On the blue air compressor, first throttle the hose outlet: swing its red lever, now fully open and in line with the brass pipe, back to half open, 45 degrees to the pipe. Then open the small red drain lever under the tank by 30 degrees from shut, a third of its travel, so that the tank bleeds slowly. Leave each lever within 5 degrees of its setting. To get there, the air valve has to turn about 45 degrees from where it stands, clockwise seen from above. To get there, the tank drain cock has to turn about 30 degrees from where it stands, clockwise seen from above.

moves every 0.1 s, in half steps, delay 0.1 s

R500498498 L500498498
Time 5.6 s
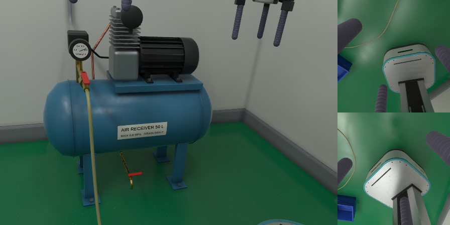C525 R565532455500600500540500592116e593400389 L472512391500600500540500592116e533412322

L497508510502496502500
R502498498 L491522525503490506493
L483542544507484513500
L475560562508476517479e490534553
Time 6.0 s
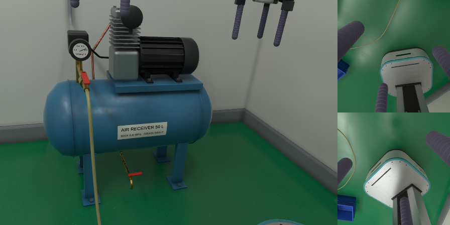C525 R565532455500600500540500592116e593400389 L470518397495600502533499594109e533415327

L470572571510472519500e475546550
L468574573512472519500e469552545
L478554552510480515500e469540525
L492520521e468520497
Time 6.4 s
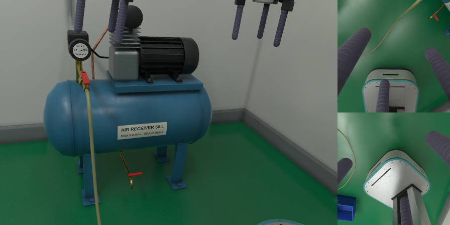C525 R565532455500600500539500592116e593401388 L464533411482598506514496599088e527425336

Le466510478
Le465510474
Le463514474
Le462516476
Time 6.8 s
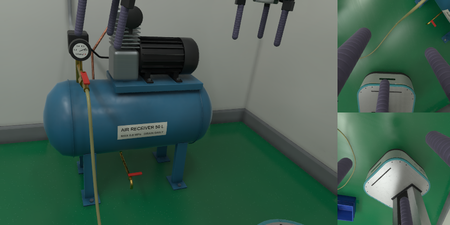C525 R565532455500600500540500592116e593400388 L463533412481598507514495599088e520426331

Le462518476
Le462520476
Le464522478
L497508508502496504477e471526493
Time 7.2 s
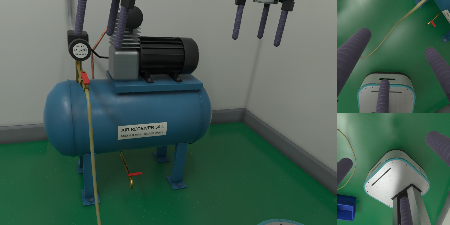C525 R565532455500600500539500592116e593400389 L463533412481598507514495599088e513430325

L484536536505484511500e490536537
L475560564508474517465e504550573
L473570578510472519500
L473566580512472519500e522568591
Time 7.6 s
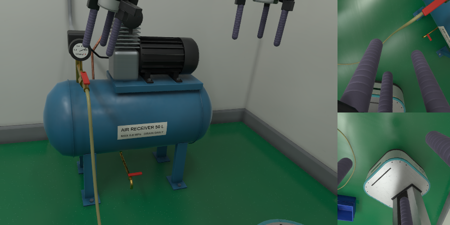C525 R565532455500600500539500592116e593400389 L458544424470595508498491600049e513440338

L473564578512472521500e513584580
L476562574512474521500e503596567
R500498498 L477556560510478517500e499594550
L477546542508482515500e498584536
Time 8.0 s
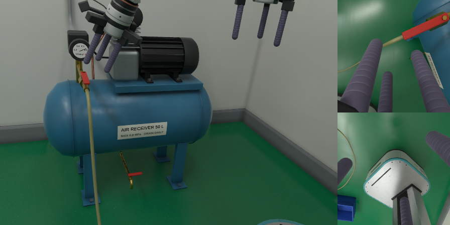C525 R565532455500600500539500592116e593400388 L453558439456590507480483597049e514459352

L481534524507488513500e494566519
L487522511505492509500e495544510
L492508501e498522504
Le498510502
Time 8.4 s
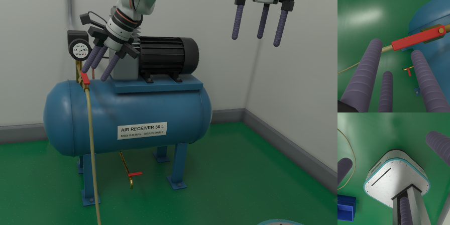C525 R565532455500600500540500592116e593401388 L450564443451587506475479594049e513469355

hold
hold
hold
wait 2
L500496496
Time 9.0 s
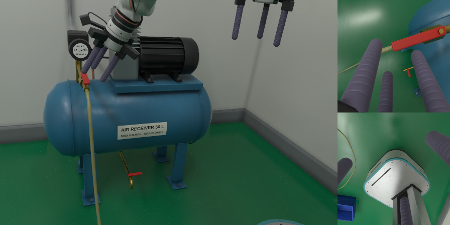C525 R565532455500600500540500592116e593400389 L450564443451587506475479594049e513468355

hold
hold
hold
L496510500e492524497
L488522501e486544498
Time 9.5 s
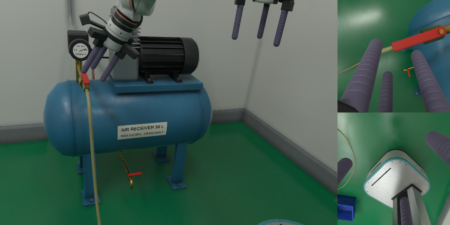C525 R565532455500600500539500592116e593400389 L449564443450587507475479594049e512470354

L482532502e486556497
L480536502e490560499
L484530500502498502500e496550504
L488520499
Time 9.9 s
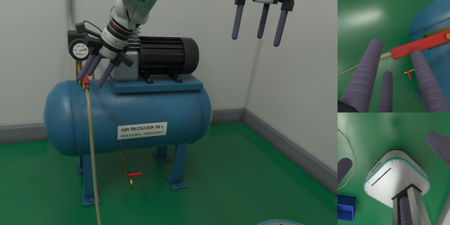C525 R565532455500600500539500592116e593400389 L445573443451587506474479594049e510481354

L494508499
hold
hold
L502498498500500500466
hold
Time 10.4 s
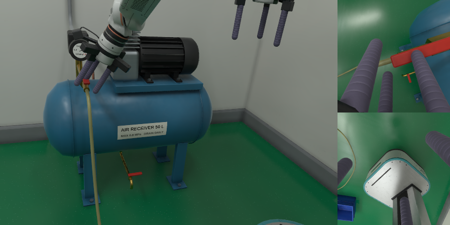C525 R565532455500600500539500592116e593400389 L444574444450586506474478594049e510482355

hold
hold
hold
hold
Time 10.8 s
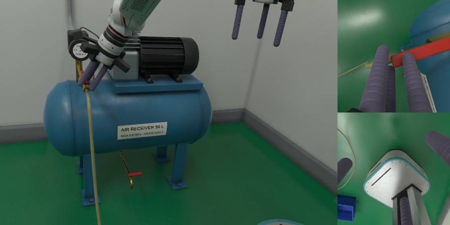C525 R565532455500600500539500592116e593400389 L444574444450586506474478594024e510483355

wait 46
L496496496500508500500
L490496495500516500500
L483496494500526498500
L477496493500532498500
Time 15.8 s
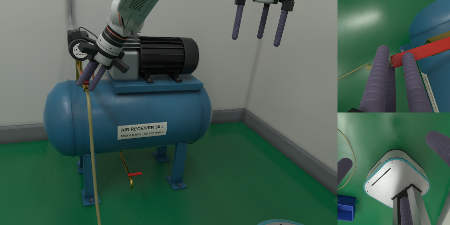C525 R565532455500600500539500592116e593400389 L441574443451586512485478596024e507481352

L474496495500534498500
L474496495500534500500
L472496499502534502500
L474498501500534500500
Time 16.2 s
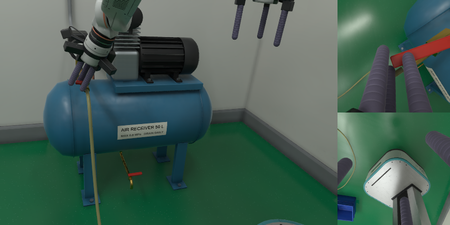C525 R565532455500600500540500592116e593400389 L437574443456587523508478597024e501480344

L474496503500532500500e480538478
L475496505502532500500
L475496507502532500500
L475496509502530502500
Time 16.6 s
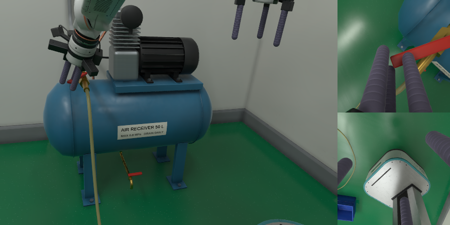C525 R565532455500600500539500592116e593400389 L430574444465587535537478590024e497487339

L481496510502524502500
L485496506502518502500
hold
L498496502
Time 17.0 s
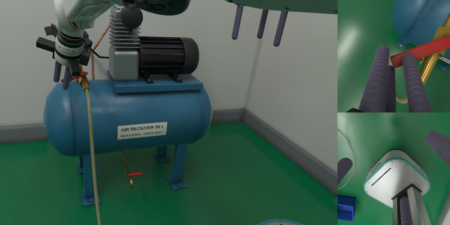C525 R565532455500600500540500592116e593400389 L427574445471587540550478584024e497493339

hold
hold
hold
hold
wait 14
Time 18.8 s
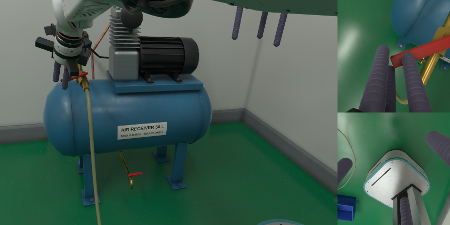C525 R565532455500600500539500592116e593400389 L427574445470587540550478584024e497493339

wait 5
L502498498500500500500
hold
hold
hold
L502498498500500500524
hold
hold
hold
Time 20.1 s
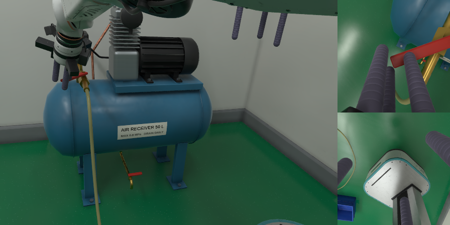C525 R565532455500600500540500592116e593400389 L427574445470587540550478584048e497493339

L502496496
R492514501502498502500 L505482492502498500500
R481534506506496505500 L508464485502498500519
R469560511509496507500 L511444473
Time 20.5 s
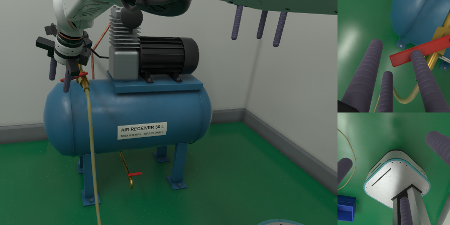C525 R563536456499600501538499592116e591401392 L428571444470586541549478584065e495488336

R456580515511494511495 L512428463500500500540
R450588517513492513500 L509418457500500500540e476438445
R450590517513492513486 L505418456498500498532
R450590517513492513500 L501418456
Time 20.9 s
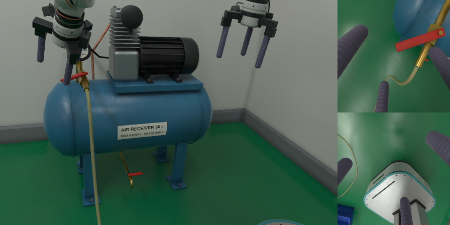C525 R553555459490599509533495594101e583405413 L429554435469586541549478584116e490473324

R450588519513492513489 L497418457
R450588519515492514500 L496432463
R448588518515492514486 L497450472
R448590518513492513500 L498472484
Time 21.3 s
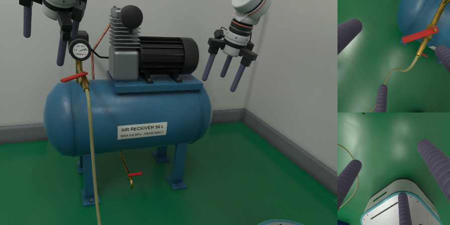C525 R541576464481597517528489595076e576419440 L428540427470586540549478584116e489463315

R448590518513492513488e480602612
R450590519513492513500e479608598
R450588517512492515489e474610576 L502498498
R448588516514490516500e469614559
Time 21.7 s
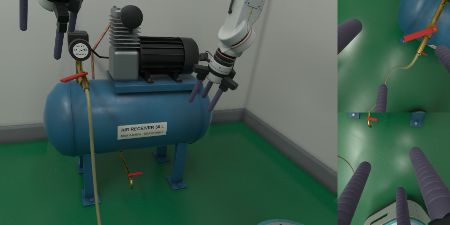C525 R530596468471593524524483596052e570441460 L428539427470587540549478584116e489462315

R448588516515490514493e469614545
R448586516513492513500e468612531
R448586518513492513500 Le496516500
R448588516513490513500
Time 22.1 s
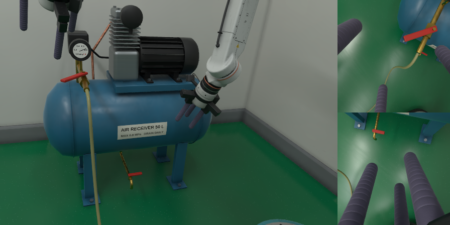C525 R520614471463588530520476595046e563465466 L428539427470587540549478584116e489463314

R448588514510490515500
R448588516510492515500
R450588517513492513497
R448588514513490513500
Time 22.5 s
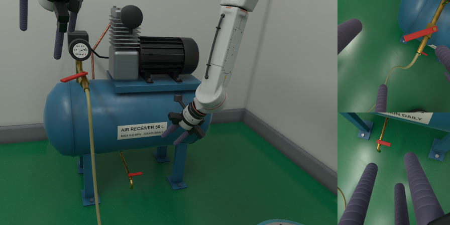C525 R507637476452580535516469594046e557490465 L428539427470587540549478584116e489463314

R448586514513490513500e494618477
R456576513511492511500
R465562510509494509500
R471544507507494509500
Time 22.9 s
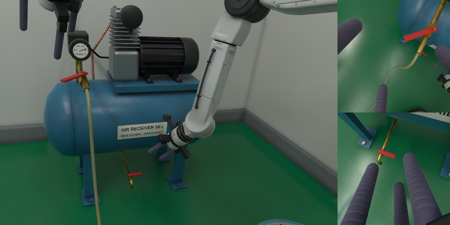C525 R497654479444573539514462592043e556512459 L428539427470587540549478584116e489463314

R479530504
R488514501502498502500
R496502500
hold
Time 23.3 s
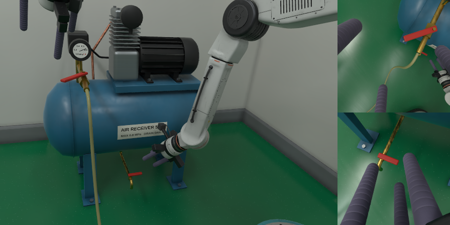C525 R494659480441571539513461591043e557518457 L428539427470587540549478584116e489463314

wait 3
R500496500
R500494500
hold
hold
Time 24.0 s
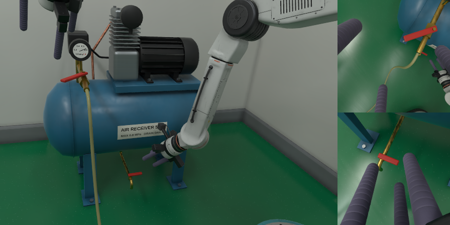C525 R494658480441571539513461591043e557518457 L428539427470587540549478584116e489463314

hold
R500500498 L500500498
R500512498e502522498 L500512498e500520502
R500530500e502538498 L502530498e500534502
R502542500e500550496 L502542498e500544504
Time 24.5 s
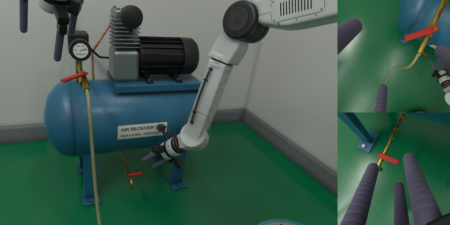C525 R494662480441571539513461591043e557522457 L428543427470587540549478584116e489466314

R500542498e501550494 L500542498e500546504
R500534498e500542496 L500534498e500542502
R500526500e500534500 L502526498e500538502
R500514500e498522504 L502514498e502532500
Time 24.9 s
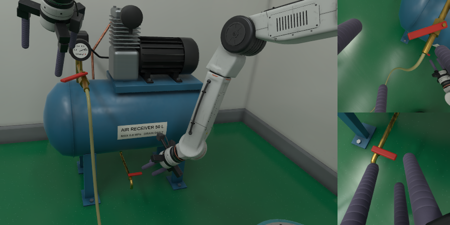C525 R494671480441571539513461591043e557530456 L428551427470587540549478584116e489474314

R502502500
hold
hold
hold
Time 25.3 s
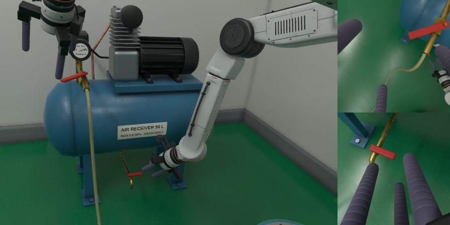C525 R494671480441571539513461591043e557531457 L428551427470587540549478584116e489476314

R489512507
R476526516
R470538521
R465540522502500502500
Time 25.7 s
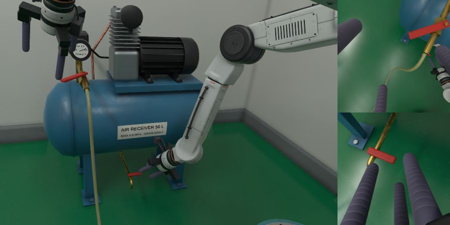C525 R490677483441571539513461591043e558538454 L428552427470587540549478584116e489476314

R472532519
R480522514
R489510507
hold
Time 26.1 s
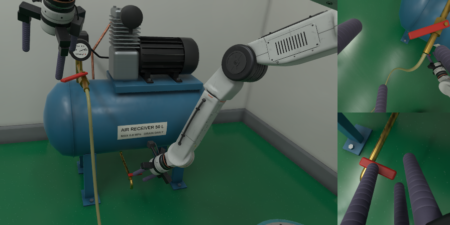C525 R485683487441570539514461591043e560548449 L428552427470587540549478584116e489476314

hold
R502496500500500500468
hold
hold
hold
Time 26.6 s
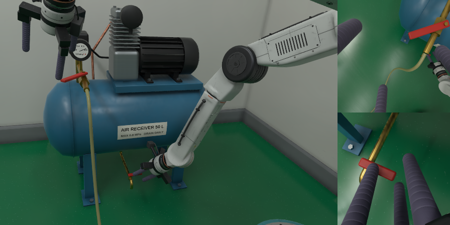C525 R485683487441570539514461591020e560548449 L428552427470587540549478584116e489476314

hold
hold
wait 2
R502498496500506500500
R503498494500516500500
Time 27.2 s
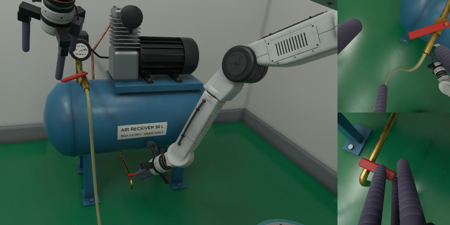C525 R485683486442570542517460590020e560548449 L428552427470587540549478584116e489476314

R505498490500526500500
R505498489500532500500
R505498487500534500500
R503498486500534502500
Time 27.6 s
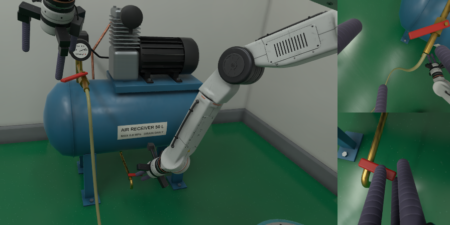C525 R486683484455570555538459583020e555548442 L428552427470587540549478584116e489476314

R504498484500534502500
R502498484500534502500
R502498486500526502500
R501498490498518502500
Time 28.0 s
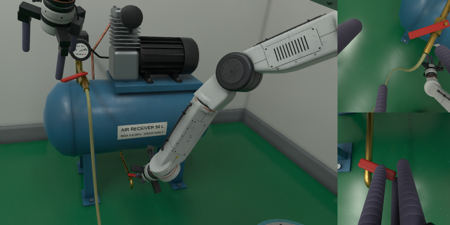C525 R487683482469570564556459572019e554551435 L428552427470587540549478584116e489476314

R501498492498510502500
hold
hold
hold
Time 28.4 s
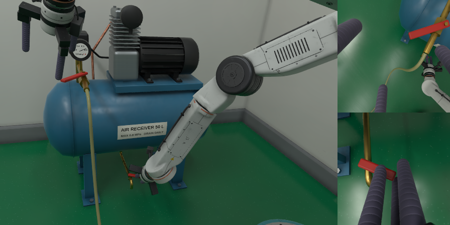C525 R487683482471570565559459570019e554552434 L428552427470587540549478584116e489476314

hold
hold
hold
hold
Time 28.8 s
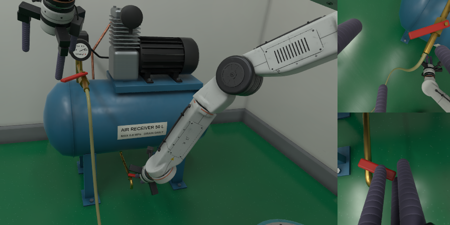C525 R487683482471570565559459570019e554552434 L428552427470587540549478584116e489476314

hold
hold
hold
hold
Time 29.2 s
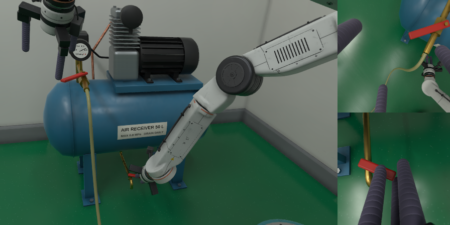C525 R487683482471570565559459570019e554552434 L428552427470587540549478584116e489476314

hold
hold
hold
hold
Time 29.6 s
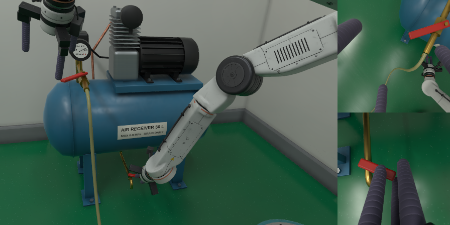C525 R487683482471570565559459570019e554552434 L428552427470587540549478584116e489476314

hold
hold
hold
hold
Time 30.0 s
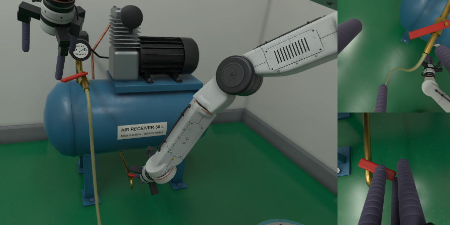C525 R487683482471570565559459570019e554552434 L428552427470587540549478584116e489476314

hold
hold
hold
hold
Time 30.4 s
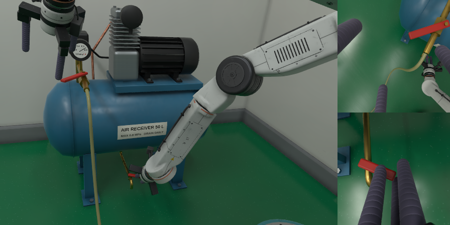C525 R487683482471570565559459570019e554552434 L428552427470587540549478584116e489476314

hold
R500498496498500502523
hold
hold
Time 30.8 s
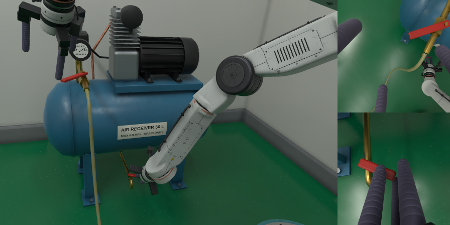C525 R487683481470570565559460570039e554552434 L428552427470587540549478584116e489476314

hold
R503490494
R510476479
R520464468500498500539
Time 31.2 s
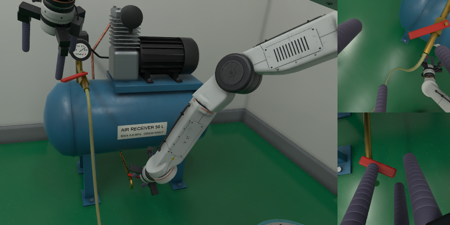C525 R488680478470570564559461571043e552548436 L428552427470587540549478584116e489476314

R530458461e475442523
R539456458500502500540
R547454455500502500540
R556452452502500498529
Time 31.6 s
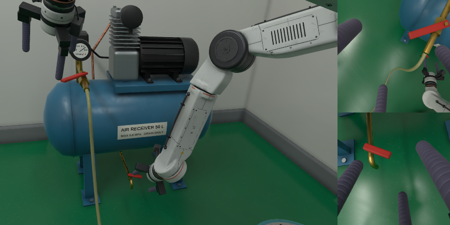C525 R496672470469570564559461571103e546534440 L428552427470587540549478584116e489476314

R557458454
R548468465
R533482477
R513492489
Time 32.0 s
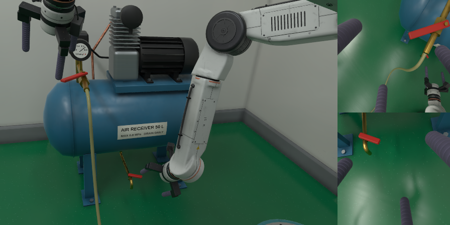C525 R506665461470570564558460571115e543525440 L428552427470587540549478584116e489476314

R504498498500502500500
hold
hold
hold
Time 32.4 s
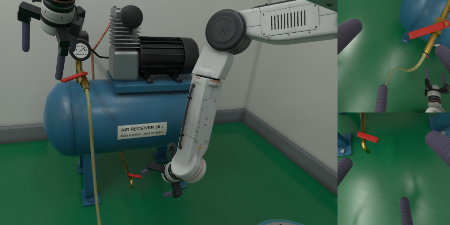C525 R506665461470570564559460571115e543525440 L428552427470587540549478584116e489476314

hold
hold
hold
hold
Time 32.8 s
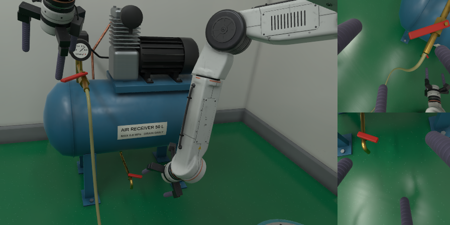C525 R506665461470570564559460571115e543525440 L428552427470587540549478584116e489476314

hold
hold
hold
hold
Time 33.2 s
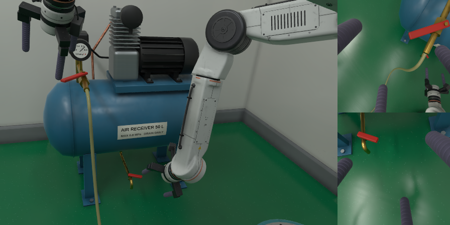C525 R506665461470570564559460571115e543525440 L428552427470587540549478584116e489476314

hold
hold
hold
hold
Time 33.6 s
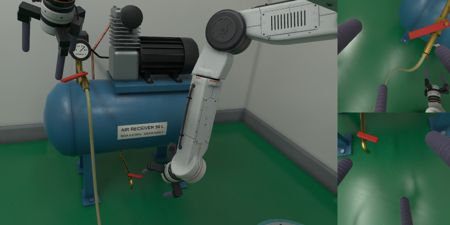C525 R506665461470570564559460571115e543525440 L428552427470587540549478584116e489476314

hold
hold
hold
hold
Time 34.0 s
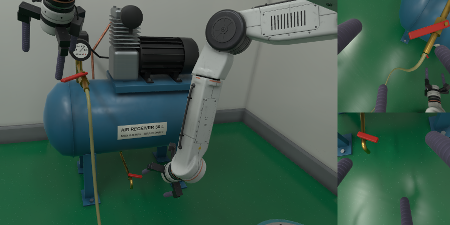C525 R506665461470570564559460571115e543525440 L428552427470587540549478584116e489476314

hold
hold
hold
hold
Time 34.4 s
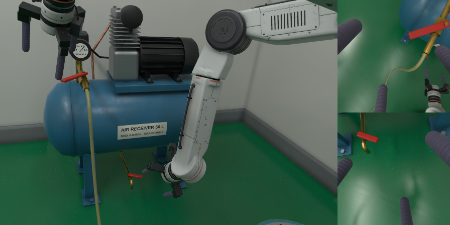C525 R506665461470570564559460571115e543525440 L428552427470587540549478584116e489476314

hold
hold
hold
hold
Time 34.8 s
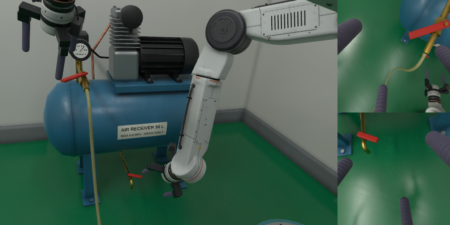C525 R506665461470570564559460571115e543525440 L428552427470587540549478584116e489476314

hold
hold
hold
hold
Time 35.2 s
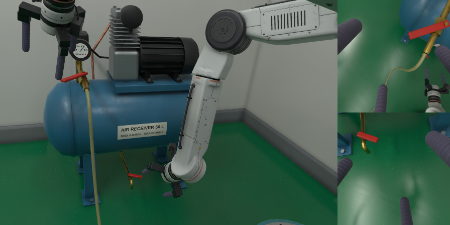C525 R506665461470570564559460571115e543525440 L428552427470587540549478584116e489476314

hold
hold
hold
hold
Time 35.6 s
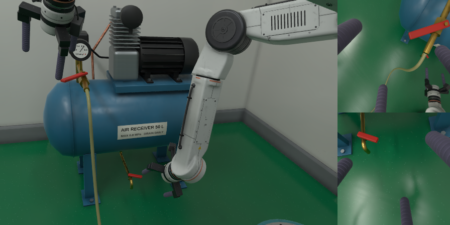C525 R506665461470570564559460571115e543525440 L428552427470587540549478584116e489476314

hold
hold
hold
hold
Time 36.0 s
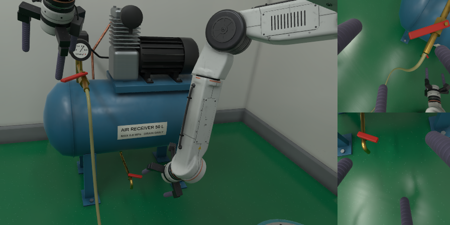C525 R506665461470570564559460571115e543525440 L428552427470587540549478584116e489476314

done
